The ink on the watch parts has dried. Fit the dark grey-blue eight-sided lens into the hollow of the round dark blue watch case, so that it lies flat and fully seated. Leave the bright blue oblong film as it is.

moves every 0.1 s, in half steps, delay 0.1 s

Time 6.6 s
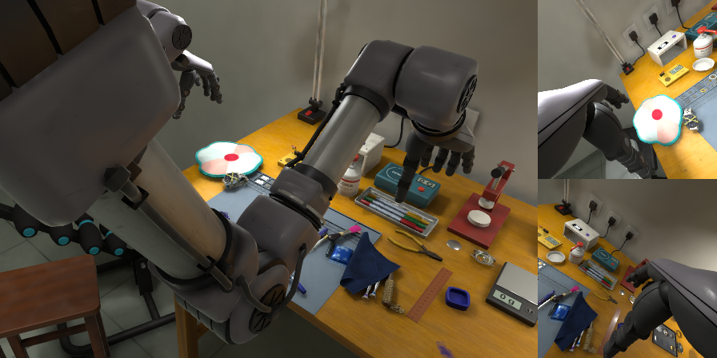C537 R566603389500600500563500577096t515488623i526605624m505606625r484606622l460602603e498593324 L470619471500600500437500423096t515512623i526395624m505394625r484394622l460398603e416594386

hold
B500504502
B501515508
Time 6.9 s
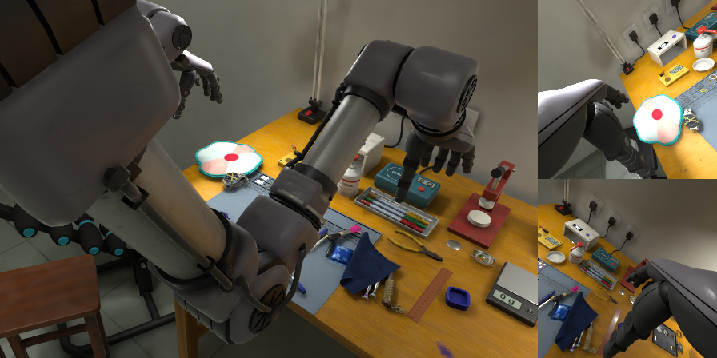C537 R566602390500600500563500578096t515488623i526605624m505606625r484606622l460602603e497593325 L469619471500600500437500422096t515512623i526395624m505394625r484394622l460398603e415594387

B502530515
B503544521
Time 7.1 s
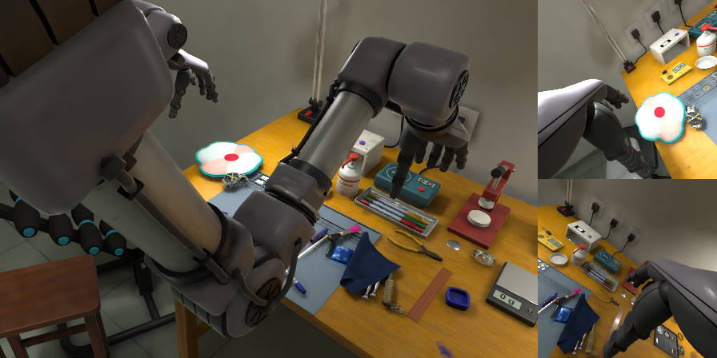C537 R563602394500600500562500578096t515488623i526605624m505606625r484606622l460602603e496593327 L465619474500600500438500422096t515512623i526395624m505394625r484394622l460398603e413594388

B503553525
B503557528
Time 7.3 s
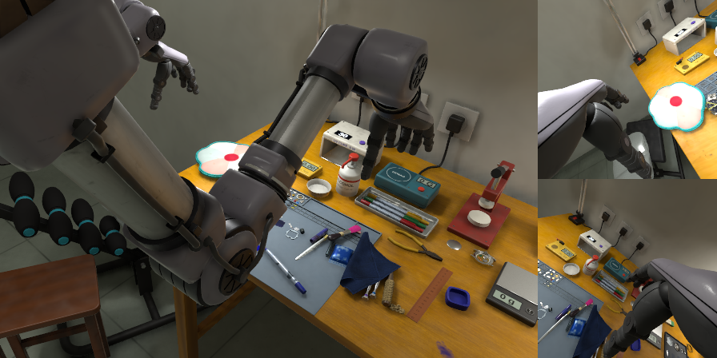C537 R552603406500600500559500581096t515488623i526605624m505606625r484606622l460602603e489593335 L451619483500600500441500419096t515512623i526395624m505394625r484394622l460398603e404594394

B503558528
B503552525
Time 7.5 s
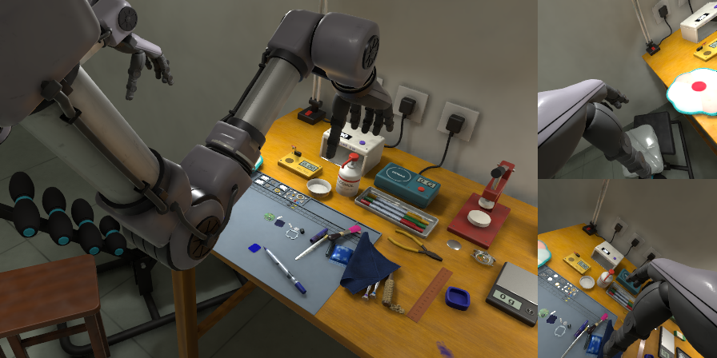C537 R539603421500600500556500583096t515488623i526605624m505606625r484606622l460602603e479593347 L435619493500600500444500417096t515512623i526395624m505394625r484394622l460398603e392594401

B502543521
B501530515
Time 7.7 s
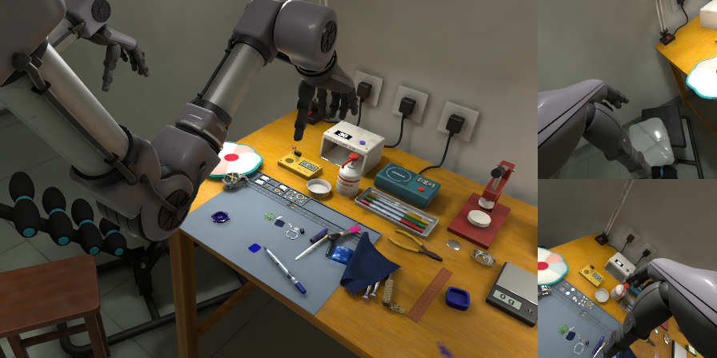C537 R526603433500600500553500585096t515488623i526605624m505606625r484606622l460602603e469593357 L420619501500600500447500415096t515512623i526395624m505394625r484394622l460398603e380594408

B501515508
hold
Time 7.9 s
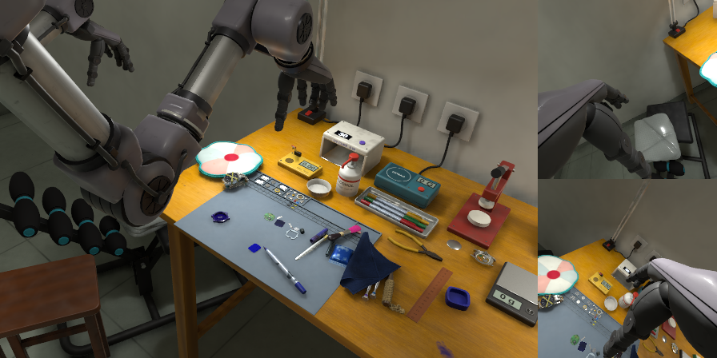C537 R519603439500600500551500586096t515488623i526605624m505606625r484606622l460602603e463592363 L412619505500600500449500414096t515512623i526395624m505394625r484394622l460398603e372594412

hold
hold
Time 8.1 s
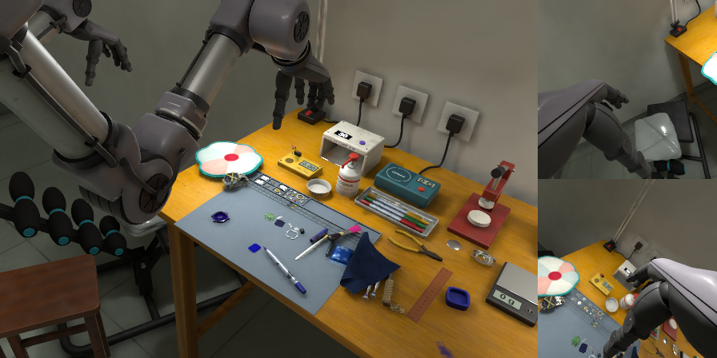C537 R520603439500600500551500586096t515488623i526605624m505606625r484606622l460602603e462593364 L412619505500600500449500414096t515512623i526395624m505394625r484394622l460398603e371594413

hold
hold
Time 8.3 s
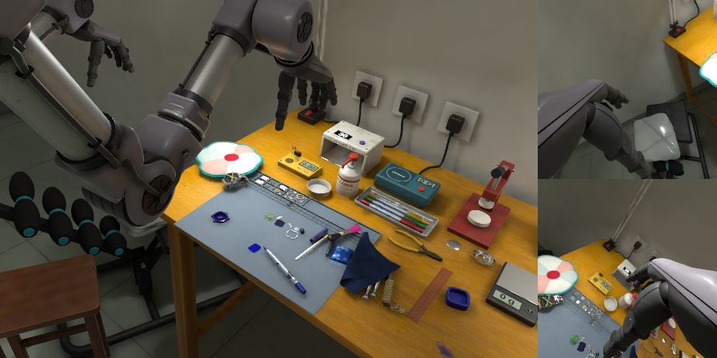C537 R520603438500600500551500586096t515488623i526605624m505606625r484606622l460602603e462593364 L412619505500600500449500414096t515512623i526395624m505394625r484394622l460398603e372594412

hold
hold
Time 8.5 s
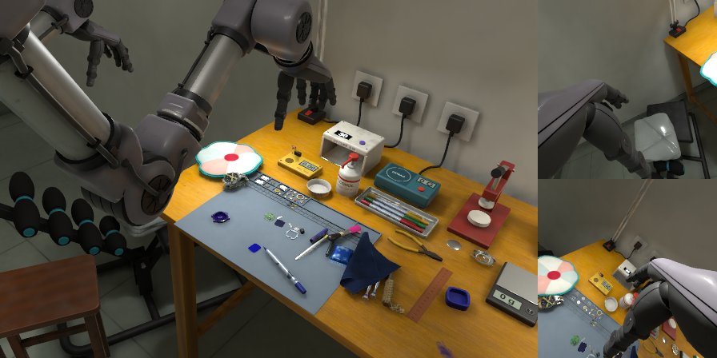C537 R520603438500600500551500586096t515488623i526605624m505606625r484606622l460602603e462593364 L412619505500600500449500414096t515512623i526395624m505394625r484394622l460398603e372594412

Rm500498500
Rm500481499r501490501l500498501
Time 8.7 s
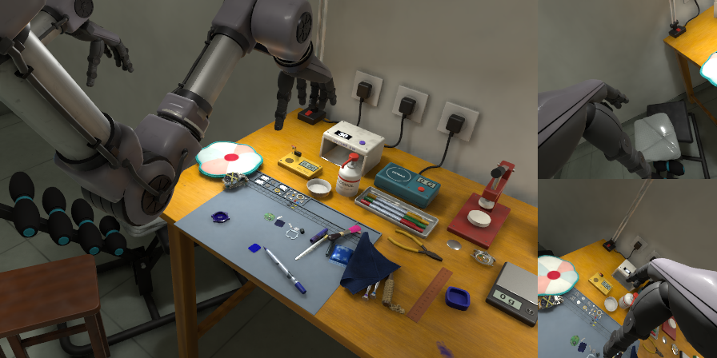C537 R520603438500600500551500586096t515488623i526605624m505606625r484606622l460602603e462593364 L412619505500600500449500414096t515512623i526395624m505394625r484394622l460398603e372594413

Rm500456485r504458494l505476507
Rm500445462r505437467l511447495
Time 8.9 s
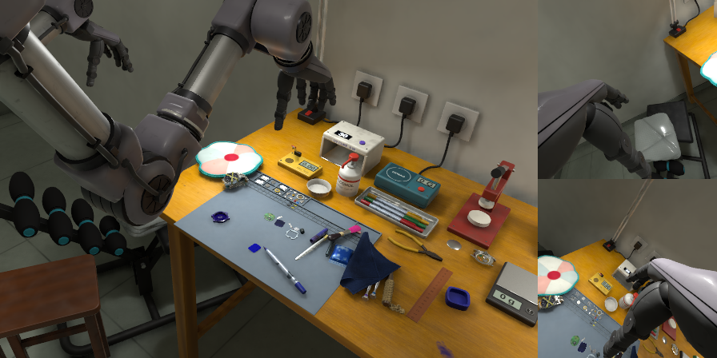C537 R520603438500600500551500586091t515488623i526605624m505583622r485589623l462595606e462593364 L412619505500600500449500414096t515512623i526395624m505394625r484394622l460398603e372594413

Ri500499500m500460457r503450447l512440467
Rm500483470r501479458l507463454
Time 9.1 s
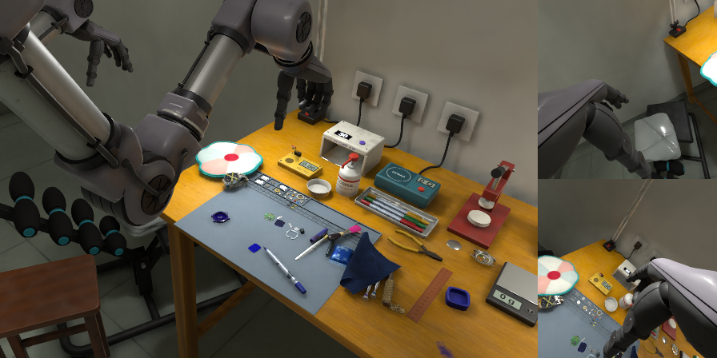C537 R520603438500600500551500586076t515488623i526605624m505552599r489549602l469560606e462593364 L412619505500600500449500414096t515512623i526395624m505394625r484394622l460398603e372594413

Rm500496487r500497480l501490466
Ri500501500m500499494r500499493l499502485
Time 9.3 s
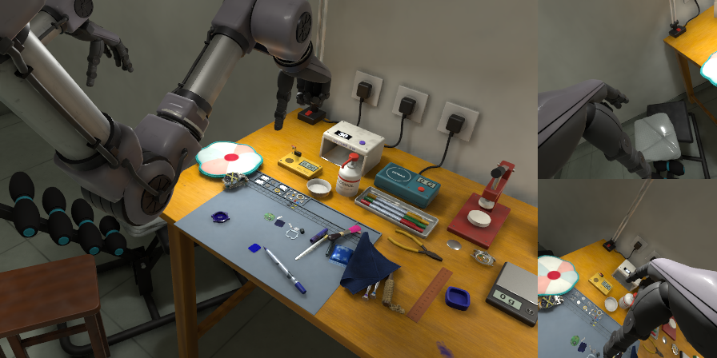C537 R520603438500600500551500586071t515488623i526604625m505544580r489540572l473536570e462593364 L412619505500600500449500414096t515512623i526395624m505394625r484394622l460398603e372594413

Ri500499501m500500495r500500495l500501494
R499506497t500503501i499492501
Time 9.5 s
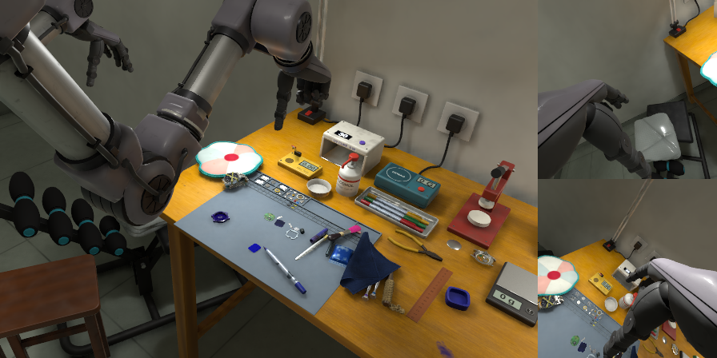C537 R520603438500600500551500586072t515488623i526605624m505543577r489539569l473538562e462593364 L412619505500600500449500414096t515512623i526395624m505394625r484394622l460398603e372594413

R502514492t500507501i499488501
R503520488500502500500t500510501i499488500
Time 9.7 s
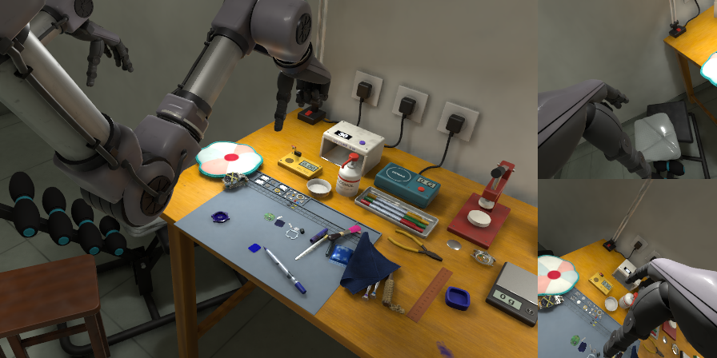C537 R520603438500600500551500586067t515489623i525599626m505544574r489540567l473538560e462593364 L412619505500600500449500414096t515512623i526395624m505394625r484394622l460398603e372594413

R502524485t500511500i499490495
R501528487500502500500t500510498i499490491
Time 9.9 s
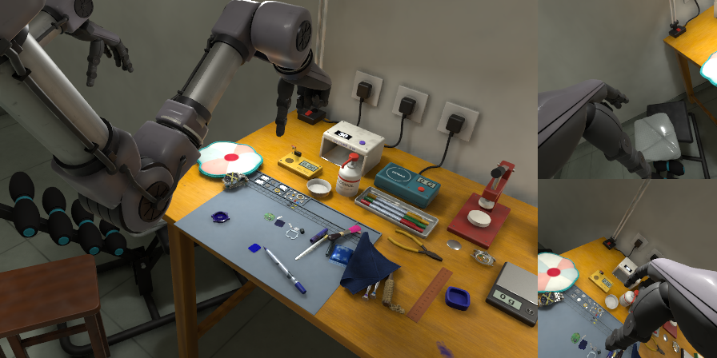C537 R520606437500600500551500586056t515497624i525591625m505544574r489540566l473538560e462594362 L412619505500600500449500414096t515512623i526395624m505394625r484394622l460398603e372594413

R502530485t500510493i499490487
R501534482500502500500t500510489i499491489
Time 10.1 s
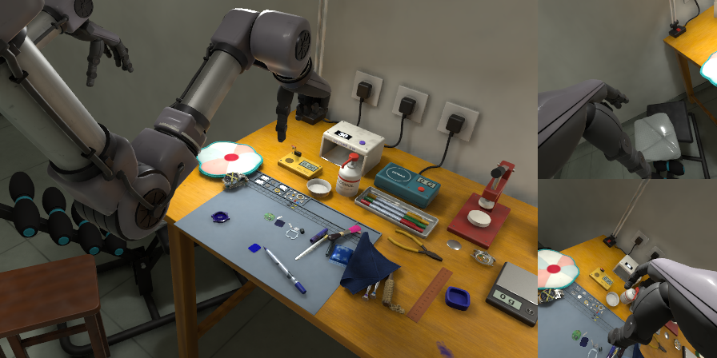C537 R520610435500600500552500585042t515505622i524581616m505544574r489540566l473538560e461595358 L412619505500600500449500414096t515512623i526395624m505394625r484394622l460398603e372594413

R501538482t500510486i499491493
R503540483500502500500t500510490i499491497
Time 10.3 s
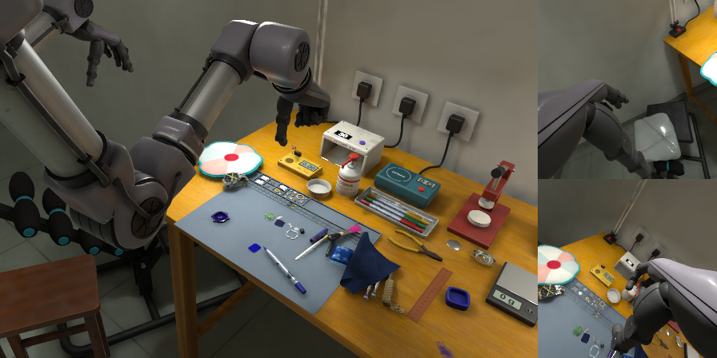C537 R521613433500600500553500585035t515511616i524577611m505544574r489540566l473538560e461596356 L412619505500600500449500414096t515512623i526395624m505394625r484394622l460398603e372594413

R503540483t500510495i500497499
R502538485500502500500t500506499i500497500
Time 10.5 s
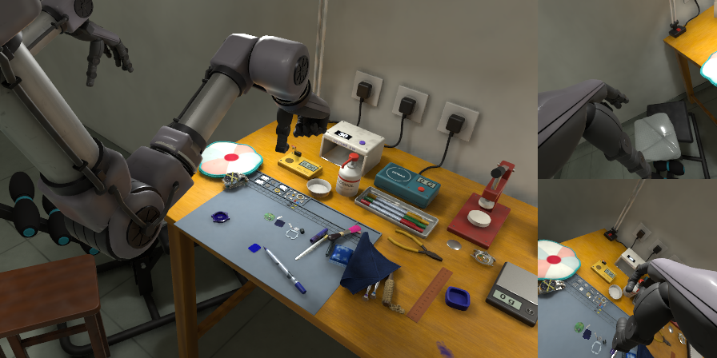C537 R521617431500600500553500585026t515517609i523571610m505544574r489540566l473538560e461597353 L412619505500600500449500414096t515512623i526395624m505394625r484394622l460398603e372594413

R502540485500504500500t500504500i500498500
R501540487t500499500i500499500
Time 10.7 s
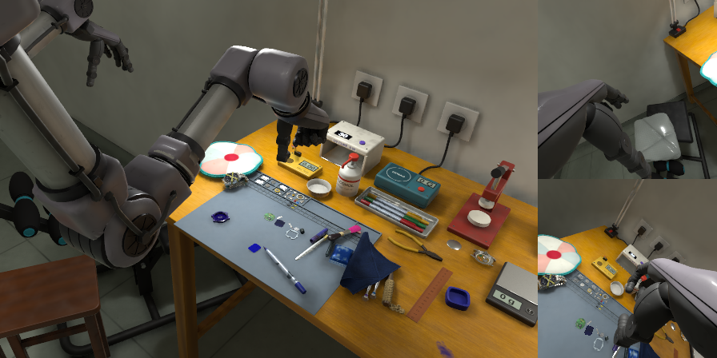C537 R521622430500600500554500584021t515521608i523571610m505544574r489540566l473538560e460598350 L412619505500600500449500414096t515512623i526395624m505394625r484394622l460398603e372594413

R501540487500502500500t500504499i499495498m500500499r500500498l500500498
R503540488500502500500t500500499i500499500m500499500r500500499l500500499
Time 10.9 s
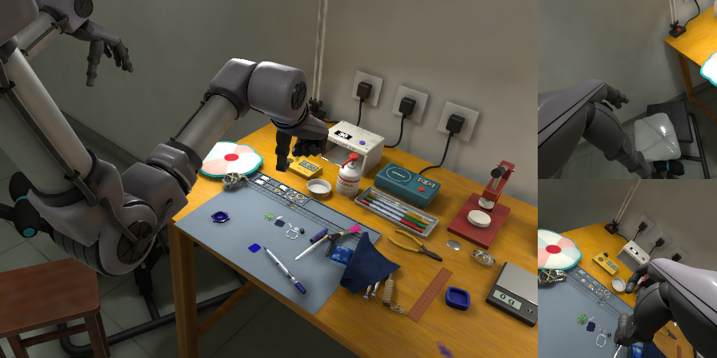C537 R521626428500600500555500584020t515521608i523570609m505544574r489540566l473538560e459598348 L412619505500600500449500414096t515512623i526395624m505394625r484394622l460398603e372594413

R503542488501502498500t500501500m500500501
R502540489501502498500t501504499i500497499m500500499r500500499
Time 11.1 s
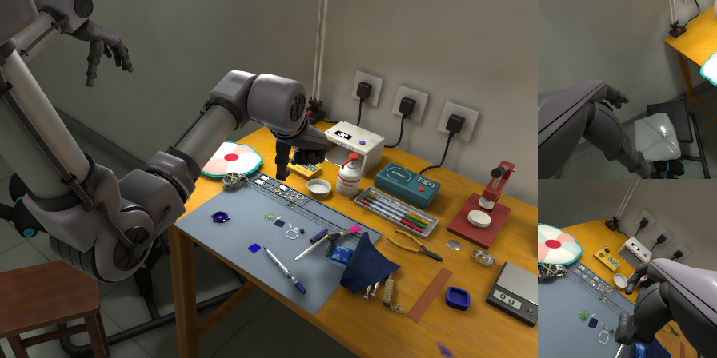C537 R521630427500600500555500583017t515523608i523568609m505543574r489540565l473538559e459599346 L412619505500600500449500414096t515512623i526395624m505394625r484394622l460398603e372594413

R501538491500502500500t500500501i500501501m500501500r500500501l500500501
R501534494500502500500t500500501i500501501
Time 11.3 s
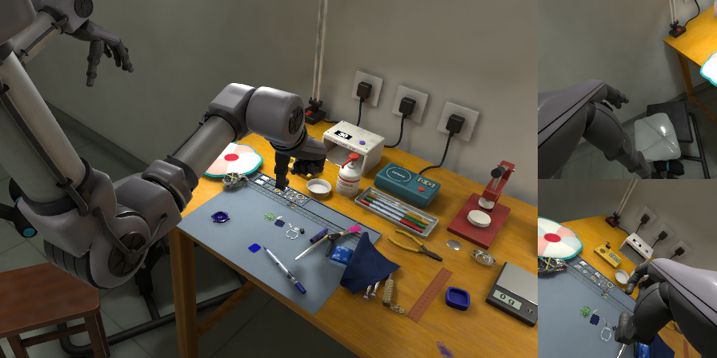C537 R521635426500600500556500583015t516525608i523566608m505544574r489540565l473538559e458599344 L412619505500600500449500414096t515512623i526395624m505394625r484394622l460398603e372594413

R501532494500502500500m500500501
R500528496500502500500i500501500
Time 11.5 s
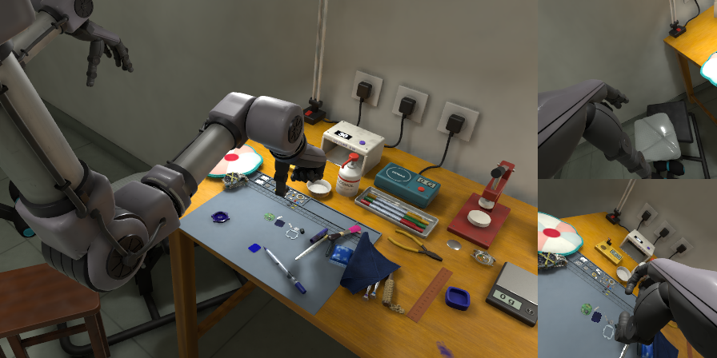C537 R522639425500600500557500582017t516524609i523568610m505544574r489540566l473538560e457599343 L412619505500600500449500414096t515512623i526395624m505394625r484394622l460398603e372594413

R500524496
R499520497
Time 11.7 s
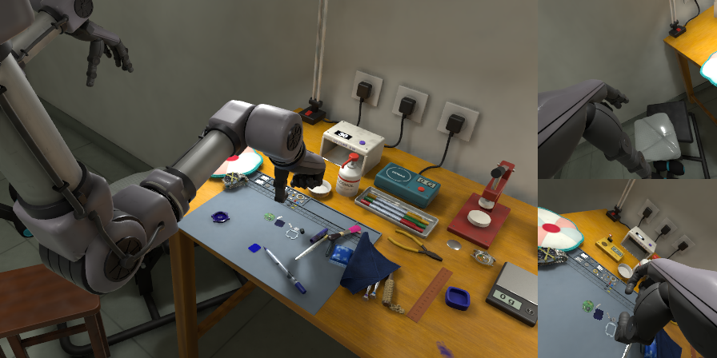C537 R522642424500600500557500582017t516524609i523569610m505544574r489540566l473538560e457600342 L412619505500600500449500414096t515512623i526395624m505394625r484394622l460398603e372594413

R501516498
R501510498
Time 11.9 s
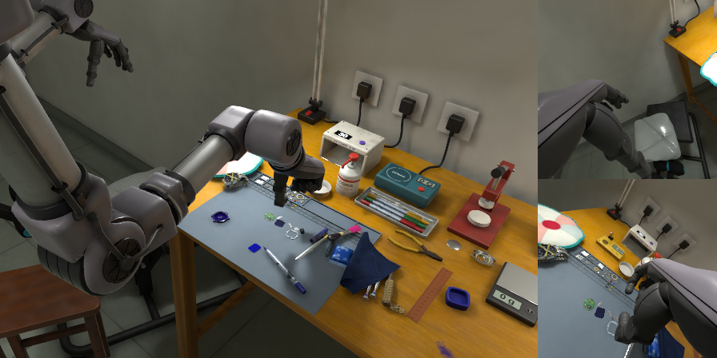C537 R522644424500600500557500582017t516524609i523569610m505544574r489540566l473538560e457600342 L412619505500600500449500414096t515512623i526395624m505394625r484394622l460398603e372594413

hold
hold
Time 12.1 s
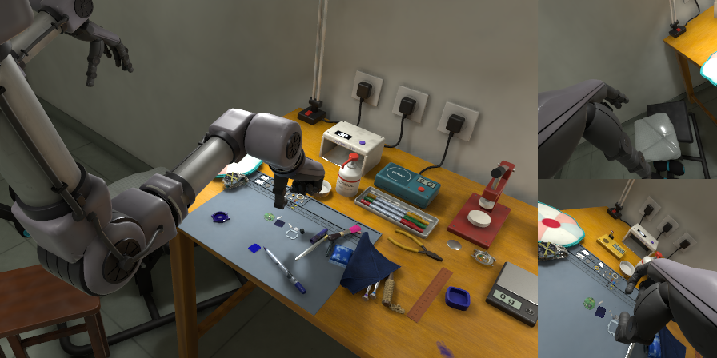C537 R522644424500600500557500582017t516524609i523569610m505544574r489540566l473538560e457600342 L412619505500600500449500414096t515512623i526395624m505394625r484394622l460398603e372594413

R499502502t500501500
R496516502t500504500i500496500
R493530505t500503499i500498499m500500499r500500499l500500499
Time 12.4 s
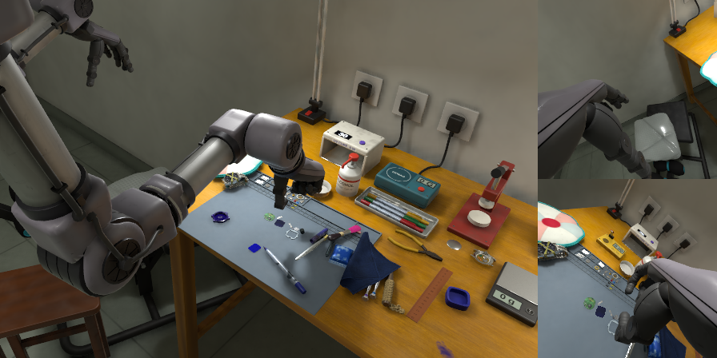C537 R522645424500600500557500582017t516524609i523569610m505544574r489540566l473538560e457600342 L412619505500600500449500414096t515512623i526395624m505394625r484394622l460398603e372594413

R490544506t500500499i500499500m500499500r500500499l500500499
R489548507500498500500i500499500m500499500r500500501l500501500
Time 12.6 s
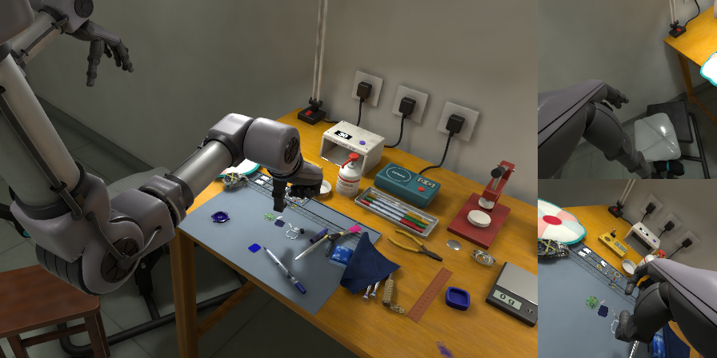C537 R521648424500600500557500582014t516526609i523566609m505544574r489540566l473538560e456600342 L412619505500600500449500414096t515512623i526395624m505394625r484394622l460398603e372594413

R492550507t500500499i500497500m500500499r500500499l500500499
R494548506t500500501i500499500m500501500r500500501l500500501
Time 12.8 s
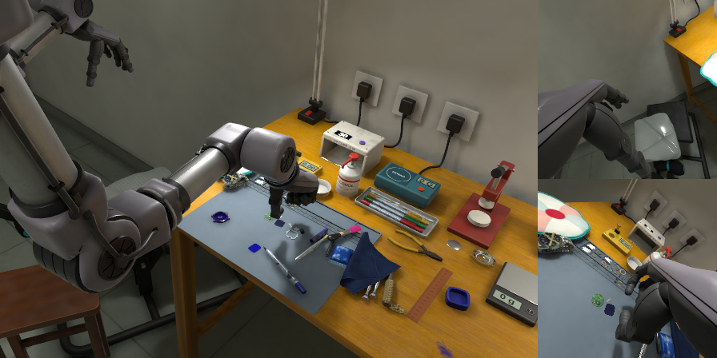C537 R520653425500600500557500582014t516526608i523567609m505543574r489540566l473538559e455600343 L412619505500600500449500414096t515512623i526395624m505394625r484394622l460398603e372594413

R496540502t500500501
R497528501t500502500i500498499m500500499r500500499l500500499
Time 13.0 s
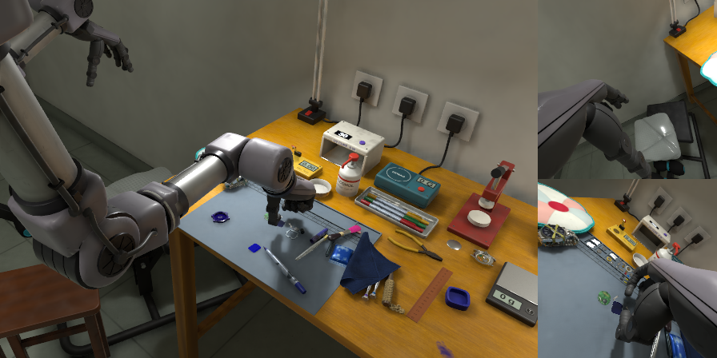C537 R519660426500600500556500583013t516526608i523565609m505544574r489540566l473538559e454600345 L412619505500600500449500414096t515512623i526395624m505394625r484394622l460398603e372594413

R500520500t500501500i500500501m500499500r500500499l500499500
R500516500t500502500i500499500l500500499
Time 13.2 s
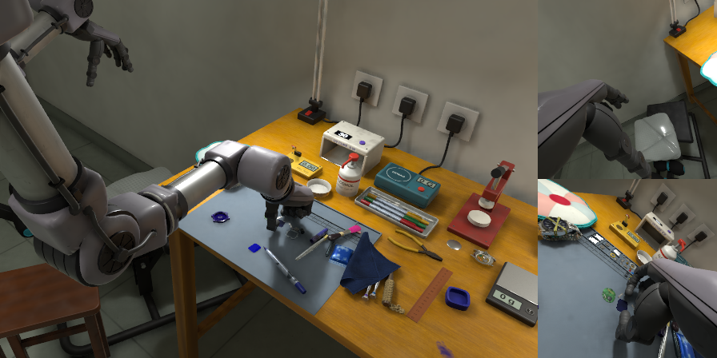C537 R519662426500600500556500583013t516526608i523565609m505544574r489540566l473538559e454600345 L412619505500600500449500414096t515512623i526395624m505394625r484394622l460398603e372594413

Ri500501500m500500501r500500501l500500501
R499504497
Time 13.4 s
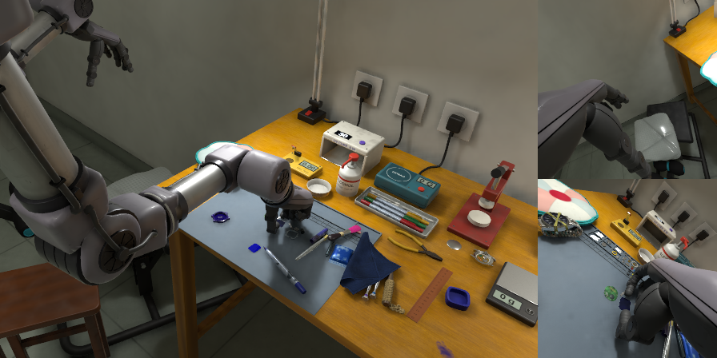C537 R519664426500600500556500583011t516527608i522564609m505543574r489540565l473537559e454599346 L412619505500600500449500414096t515512623i526395624m505394625r484394622l460398603e372594413

Rt500501500i500499501
Rt500504500i500496501
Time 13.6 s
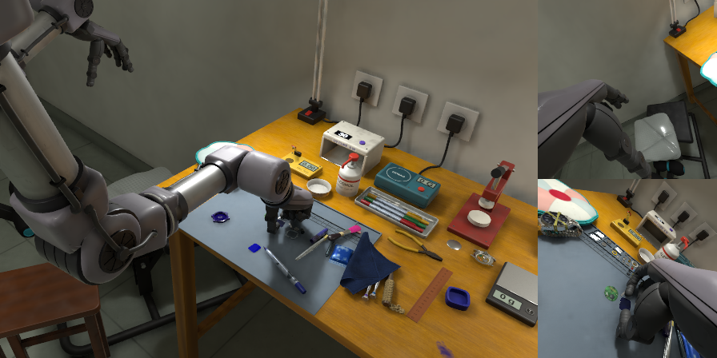C537 R519664426500600500556500583011t516528608i522564609m505543574r489540566l473537560e454599345 L412619505500600500449500414096t515512623i526395624m505394625r484394622l460398603e372594413

hold
Rt500504500i500496500
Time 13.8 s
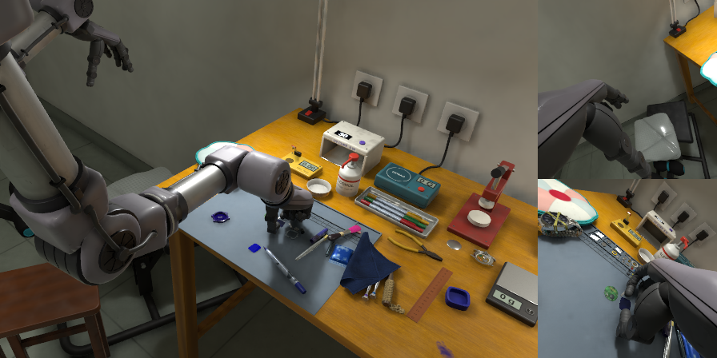C537 R519664426500600500556500583009t516529608i522563609m505543574r489540566l473538560e454600345 L412619505500600500449500414096t515512623i526395624m505394625r484394622l460398603e372594413

Rt500503500i500496500
Rt500500499i500498499m500500499r500500499l500500499
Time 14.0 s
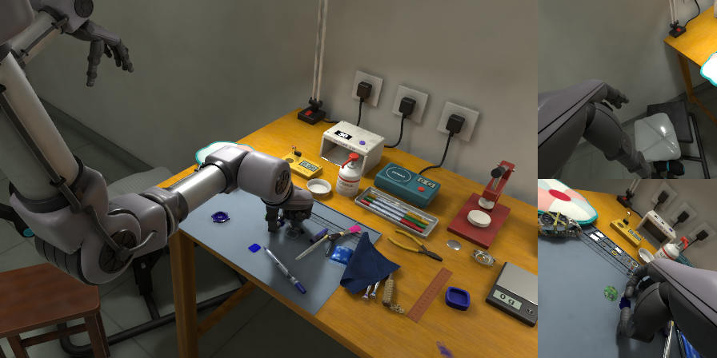C537 R519664426500600500556500583006t516531608i522561609m505543574r489540566l473538560e454600345 L412619505500600500449500414096t515512623i526395624m505394625r484394622l460398603e372594413

Rm500500497r500500497l500500498
Rt500501499l500500497
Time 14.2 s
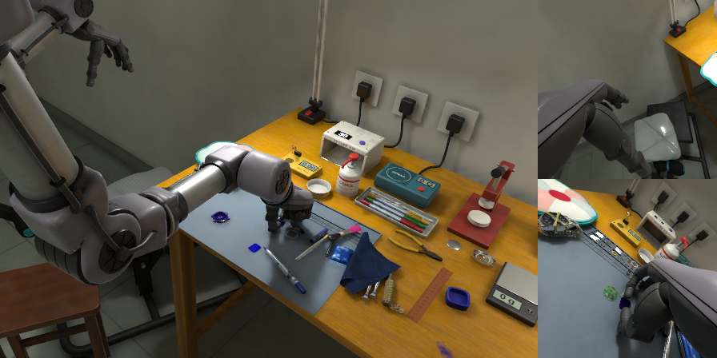C537 R519664426500600500556500583006t516531609i522560610m505543574r489540566l473538559e454600345 L412619505500600500449500414096t515512623i526395624m505394625r484394622l460398603e372594413

Rt500503499i500498499m500500497r500500497
Ri500498500m500500497r500501498l500501498
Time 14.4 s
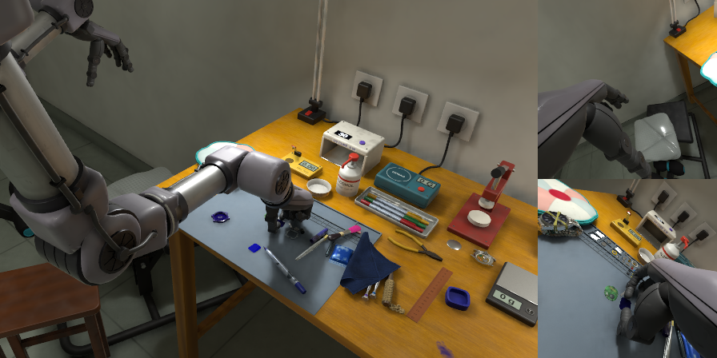C537 R519664426500600500556500583007t516530608i522560609m505543572r489540564l473538558e454600345 L412619505500600500449500414096t515512623i526395624m505394625r484394622l460398603e372594413

hold
hold
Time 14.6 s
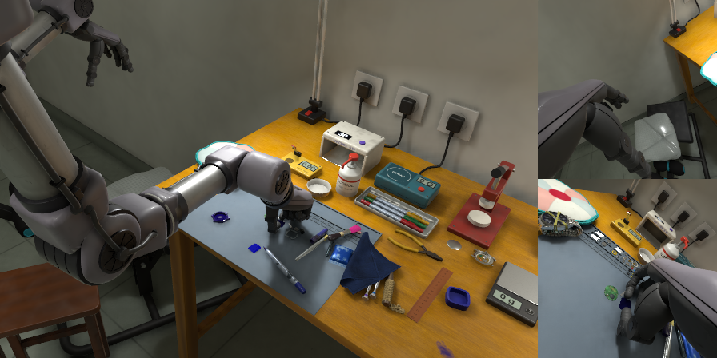C537 R519664426500600500556500583007t516530608i522560609m505543570r489540562l473538556e454600345 L412619505500600500449500414096t515512623i526395624m505394625r484394622l460398603e372594413

hold
hold
hold
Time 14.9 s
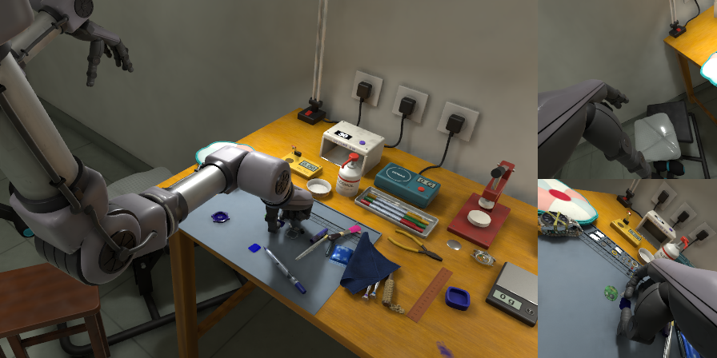C537 R519664426500600500556500583006t515530608i522560609m505543569r489541562l473538556e454600345 L412619505500600500449500414096t515512623i526395624m505394625r484394622l460398603e372594413

R498498499
R498492499
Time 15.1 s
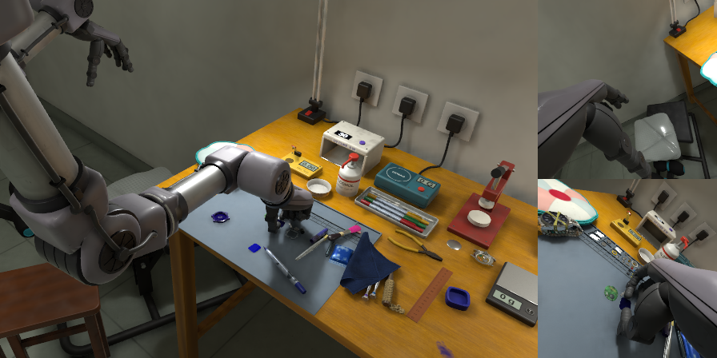C537 R519664426500600500556500583006t515530608i522560609m505543569r489541562l473538556e454600345 L412619505500600500449500414096t515512623i526395624m505394625r484394622l460398603e372594413

R500480500
R499468502500498500500
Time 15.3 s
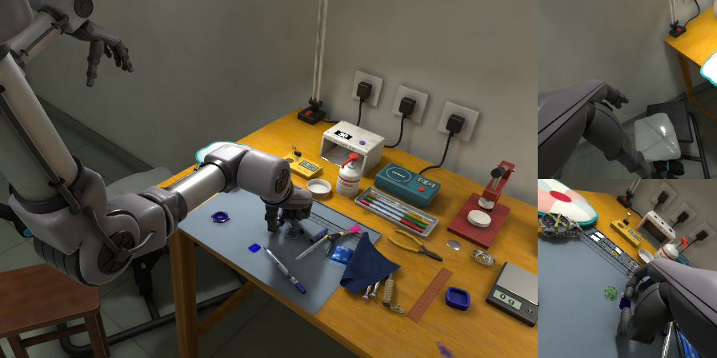C537 R519663426500600500556500583006t515531608i522560610m505543569r489541562l473538556e454600345 L412619505500600500449500414096t515512623i526395624m505394625r484394622l460398603e372594413

R490460501500488500500
R478454501500478500500
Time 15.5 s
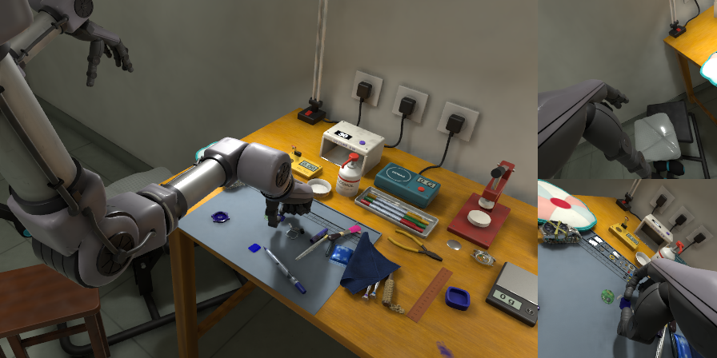C537 R518659426500600500555500584006t515531608i522560610m505543569r489541562l473538556e454600345 L412619505500600500449500414096t515512623i526395624m505394625r484394622l460398603e372594413

R467464501500470500500
R456476504500466500500i500497499m500500499r500500499l500500499
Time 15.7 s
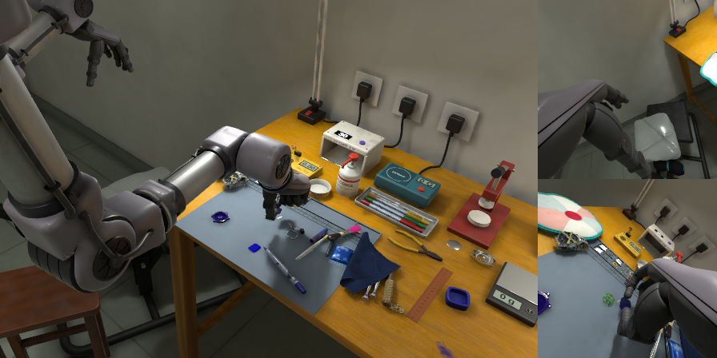C537 R516654426500600500547500588006t515531608i522560610m505543569r489541562l473538556e453600343 L412619505500600500449500414096t515512623i526395624m505394625r484394622l460398603e372594413

R449488505500464500500
R446496506499464502500
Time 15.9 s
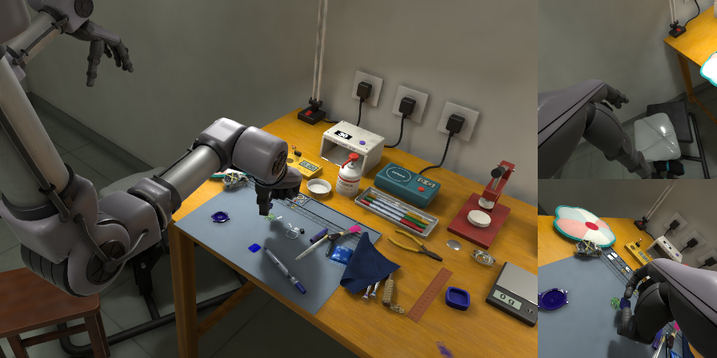C537 R510652427501600500535500594006t515531608i522560610m505543569r489541561l473538555e452600342 L412619505500600500449500414096t515512623i526395624m505394625r484394622l460398603e372594413

R446500506499464502500
R446500506500464500500
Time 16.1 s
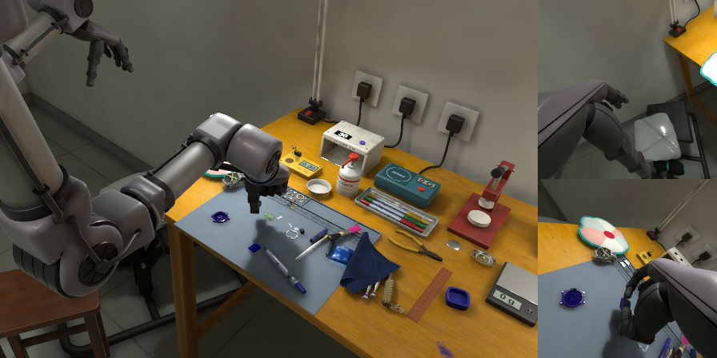C537 R504651427501600500521500598006t515531608i522560610m505543568r489541561l473538555e450601342 L412619505500600500449500414096t515512623i526395624m505394625r484394622l460398603e372594413

R444500505500464500500
R446500506499466502500
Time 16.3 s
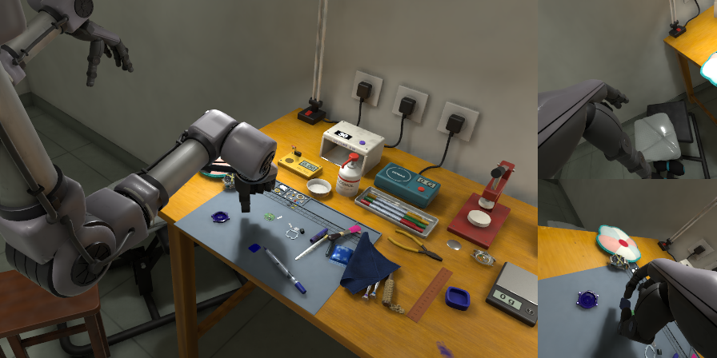C537 R497651428501600500504500600006t515531608i522560610m505543568r489541561l473538555e446601342 L412619505500600500449500414096t515512623i526395624m505394625r484394622l460398603e372594413

R454500503499470502500
R461500503501474503500
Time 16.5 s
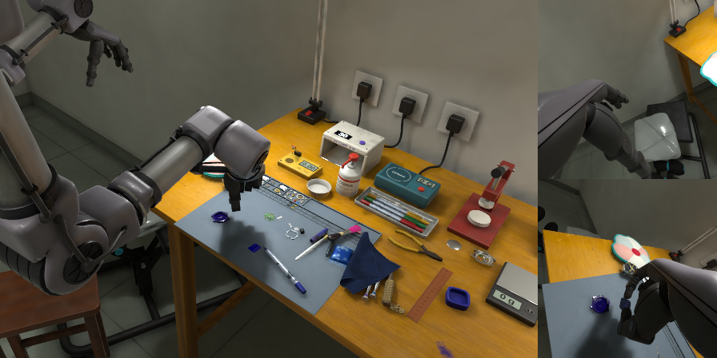C537 R493652429501600500495500600006t515531608i522560610m505543568r489541561l473538555e445601343 L412619505500600500449500414096t515512623i526395624m505394625r484394622l460398603e372594413

R478500501501484503500
R493500500500494500500
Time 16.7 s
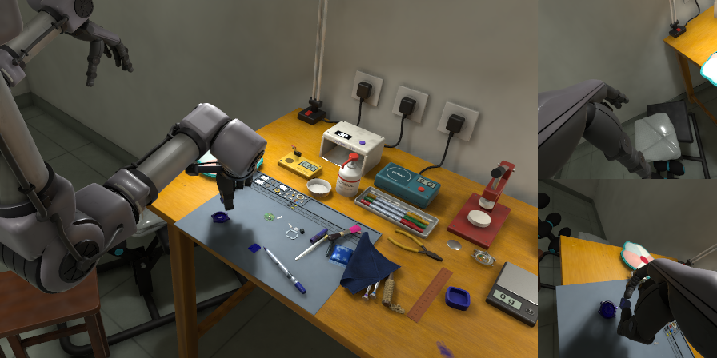C537 R489652429500600500486500599006t515531608i522560610m505543568r489541561l473538555e444601343 L412619505500600500449500414096t515512623i526395624m505394625r484394622l460398603e372594413

hold
hold
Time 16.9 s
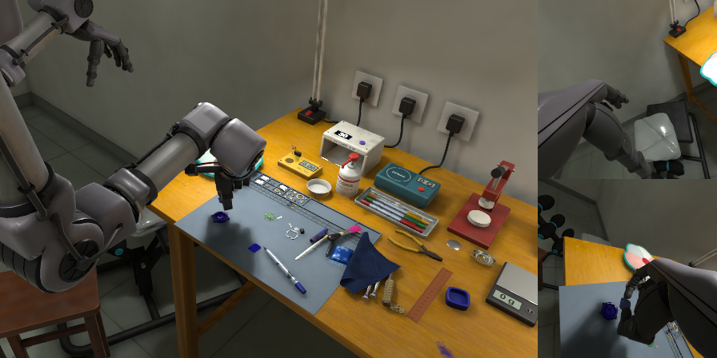C537 R489651429501600500485500599006t515531608i522560610m505543568r489541561l473538555e444601343 L412619505500600500449500414096t515512623i526395624m505394625r484394622l460398603e372594413

R498512499t501502500i500496498
R497526498
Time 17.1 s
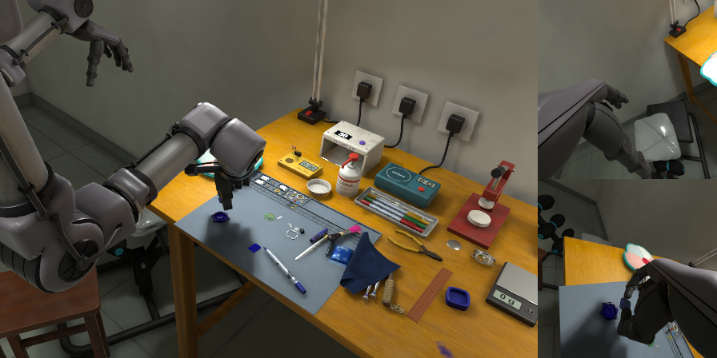C537 R488652429501600500485500599006t515530608i522560610m505543568r489541561l473538555e444601344 L412619505500600500449500414096t515512623i526395624m505394625r484394622l460398603e372594413

R494534499
R494536499
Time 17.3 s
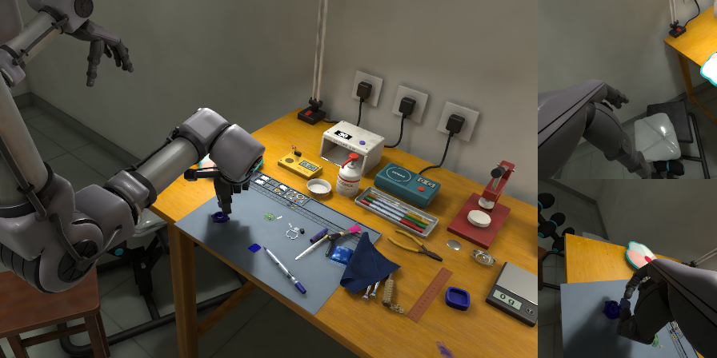C537 R488655429500600500485500599007t516530609i522559610m505543568r489541561l473538555e444601343 L412619505500600500449500414096t515512623i526395624m505394625r484394622l460398603e372594413

R495532497
R497524498
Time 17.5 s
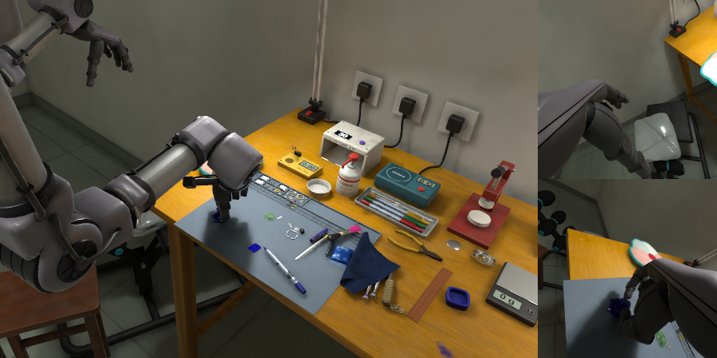C537 R487660429500600500485500599007t516530609i522559609m505543568r489541561l473538555e443601343 L412619505500600500449500414096t515512623i526395624m505394625r484394622l460398603e372594413

R500516500
R500508500
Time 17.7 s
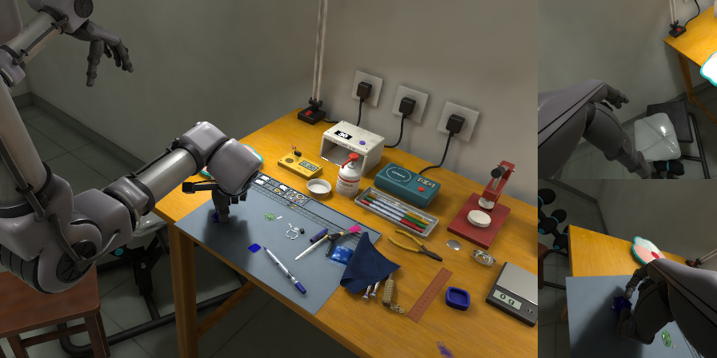C537 R487661428500600500485500599007t516530609i522559609m505543568r489541561l473538555e443601343 L412619505500600500449500414096t515512623i526395624m505394625r484394622l460398603e372594413

hold
R500500500
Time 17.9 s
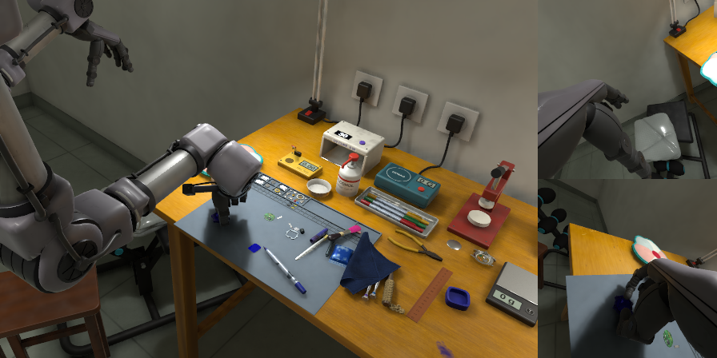C537 R487662428500600500485500599007t516530609i522559609m505543568r488541561l473538555e443601343 L412619505500600500449500414096t515512623i526395624m505394625r484394622l460398603e372594413

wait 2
Rt500502499i500499499
Rt500499500i500499500
Ri500501500
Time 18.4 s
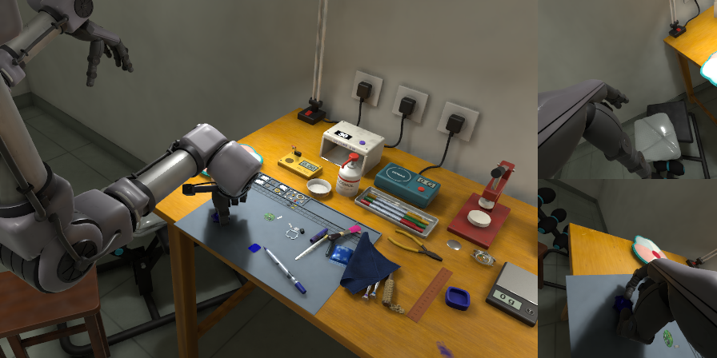C537 R487662428500600500485500599007t516529609i522559609m505543568r489541561l473538555e443601343 L412619505500600500449500414096t515512623i526395624m505394625r484394622l460398603e372594413

hold
Rt500498500i500504500m500500501r500500501l500500501
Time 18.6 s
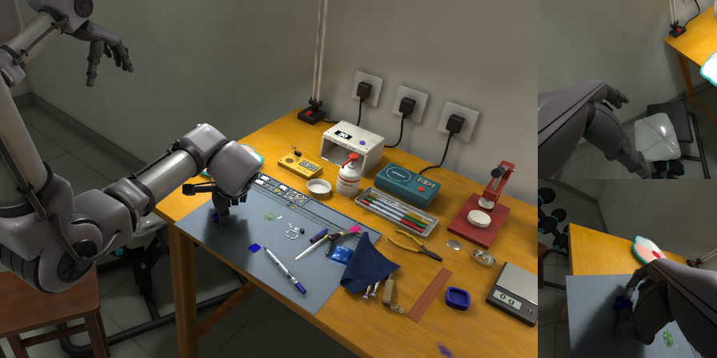C537 R487662428500600500485500599007t516529609i522559609m505543568r488541561l473538555e443601343 L412619505500600500449500414096t515512623i526395624m505394625r484394622l460398603e372594413

Ri500504500m500500504r500499503l500499503
Rt500500499m500500505r500499504l500499503
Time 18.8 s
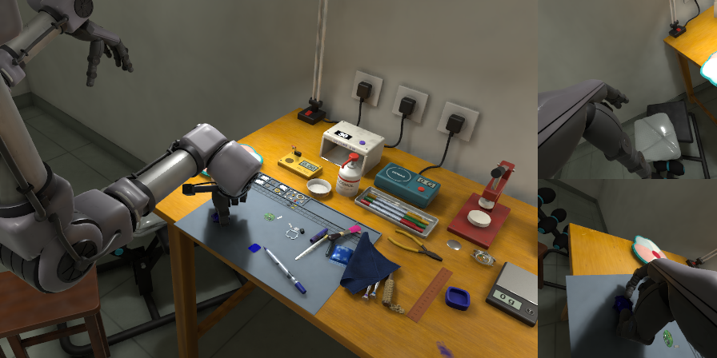C537 R487662428500600500485500599010t516528609i522562609m505543570r489541562l473538556e443601343 L412619505500600500449500414096t515512623i526395624m505394625r484394622l460398603e372594413

Ri500502500l500499503
R500492500t500499500i500503500m500500502r500500502l500500502
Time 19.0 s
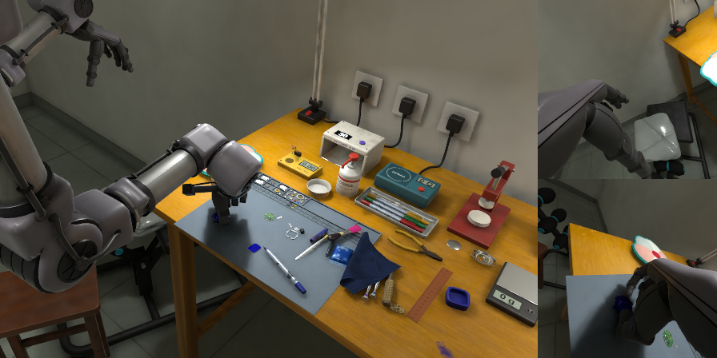C537 R487662428500600500485500599010t516528608i522563609m505543572r489540564l473538558e443601343 L412619505500600500449500414096t515512623i526395624m505394625r484394622l460398603e372594413

R500478500t500499500i500502500
R499462497t500498500i500503500m500500501r500500501
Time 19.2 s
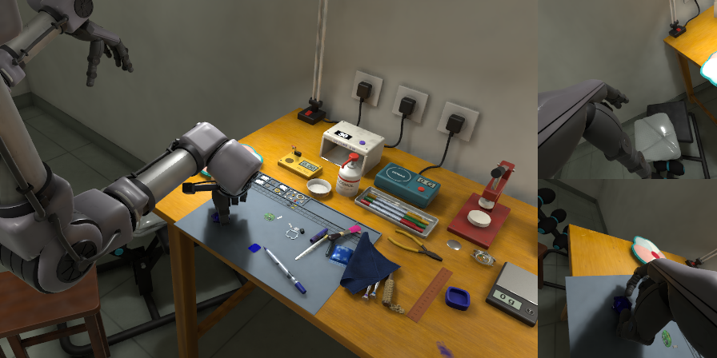C537 R487661429501600500485500599012t516528608i523565609m505543573r489540565l473537559e443601343 L412619505500600500449500414096t515512623i526395624m505394625r484394622l460398603e372594413

R501448491t500495500i501505500
R504440481t500492500i501508500
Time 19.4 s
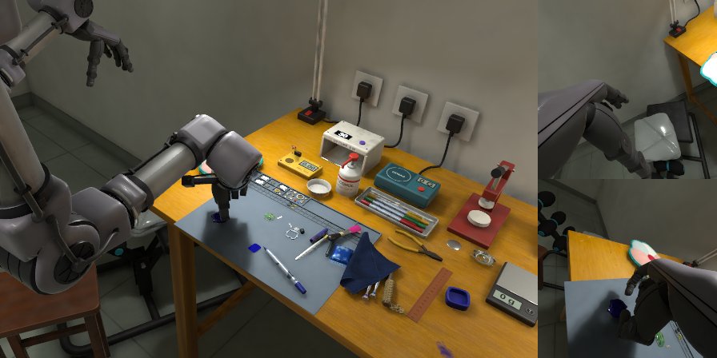C537 R487656428501600500485500599013t516527608i523567609m505543574r489540566l473538559e443601343 L412619505500600500449500414096t515512623i526395624m505394625r484394622l460398603e372594413

R505438471t500490501i501510500
R506442466t500489505i501511505
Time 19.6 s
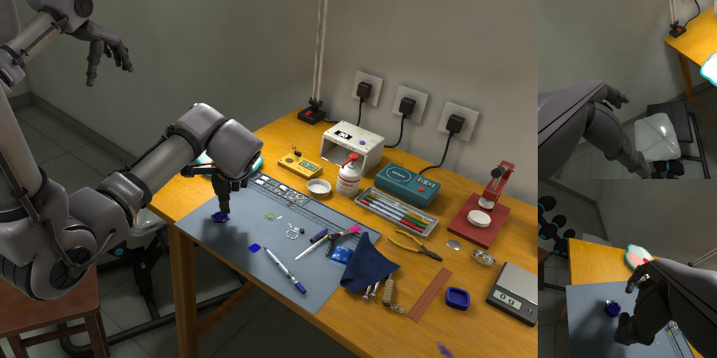C537 R488649426501600500485500599021t516521608i523572609m505543574r489540566l473538559e442601341 L412619505500600500449500414096t515512623i526395624m505394625r484394622l460398603e372594413

R506442462t500491506i501509507
R507448465i500506506
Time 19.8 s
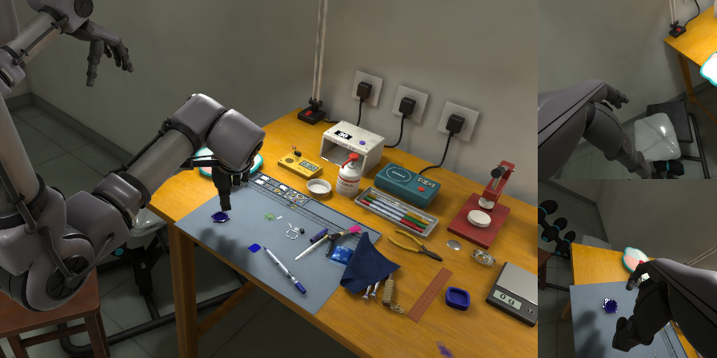C537 R488642422501600500485500599032t515514611i524579613m505543574r489540566l473538559e443601338 L412619505500600500449500414096t515512623i526395624m505394625r484394622l460398603e372594413

R505460471t500497503i500502503
R504474481
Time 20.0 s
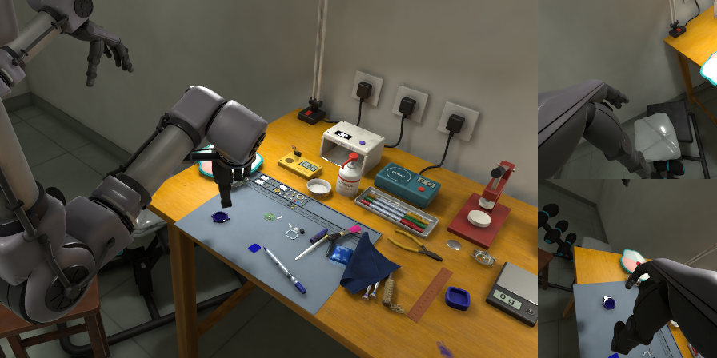C537 R489637418501600500485500599037t515511614i524583617m505543574r489540566l473538559e444602334 L412619505500600500449500414096t515512623i526395624m505394625r484394622l460398603e372594413

hold
R500498500
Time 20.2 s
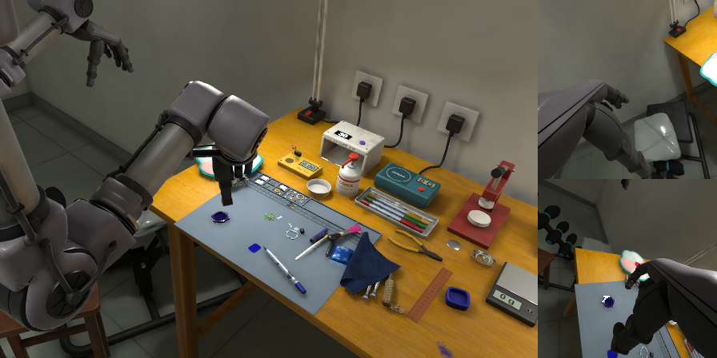C537 R489635416501600500485500599038t515510616i524583617m505543574r489540566l473538559e445602332 L412619505500600500449500414096t515512623i526395624m505394625r484394622l460398603e372594413

hold
R500500500
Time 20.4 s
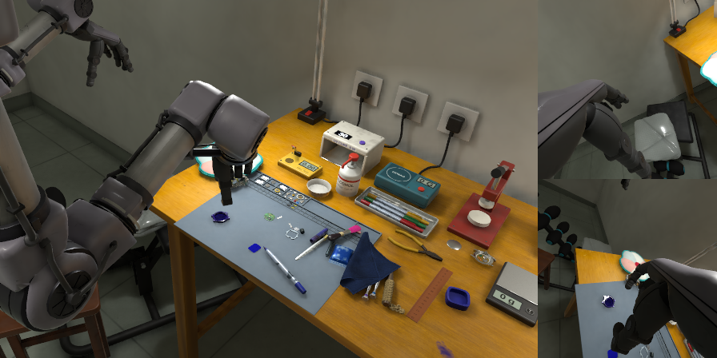C537 R489634416500600500485500599038t515510616i524583617m505543574r489540566l473538559e446602332 L412619505500600500449500414096t515512623i526395624m505394625r484394622l460398603e372594413

hold
hold
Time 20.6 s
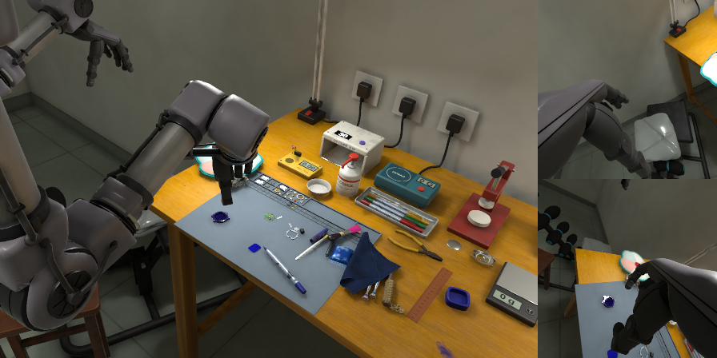C537 R489634416500600500485500599038t515510616i524583617m505543574r489540566l473538559e446602332 L412619505500600500449500414096t515512623i526395624m505394625r484394622l460398603e372594413

hold
hold
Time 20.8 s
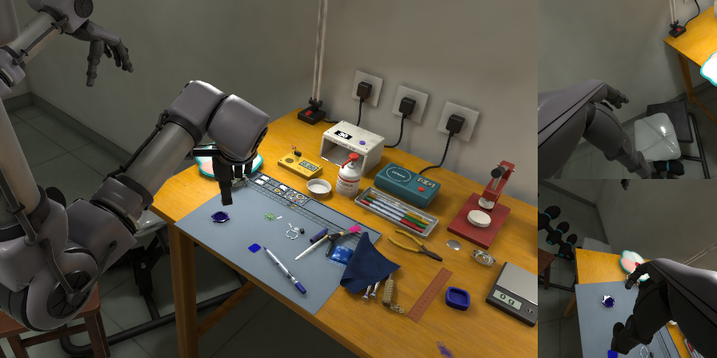C537 R489635416500600500485500599038t515510616i524583617m505543574r489540566l473538559e446602331 L412619505500600500449500414096t515512623i526395624m505394625r484394622l460398603e372594413

hold
hold
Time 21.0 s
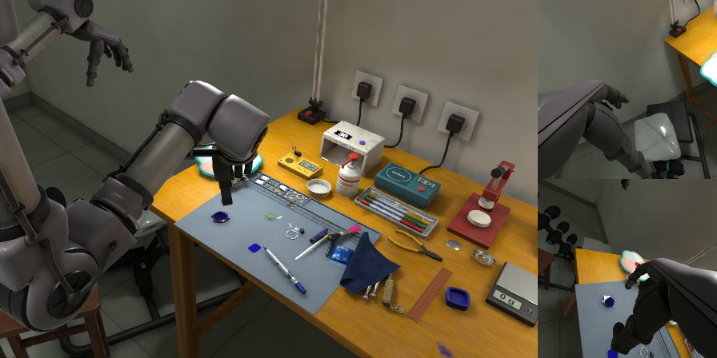C537 R489635416500600500485500599038t515510616i524583617m505543574r489540566l473538559e446602331 L412619505500600500449500414096t515512623i526395624m505394625r484394622l460398603e372594413

done
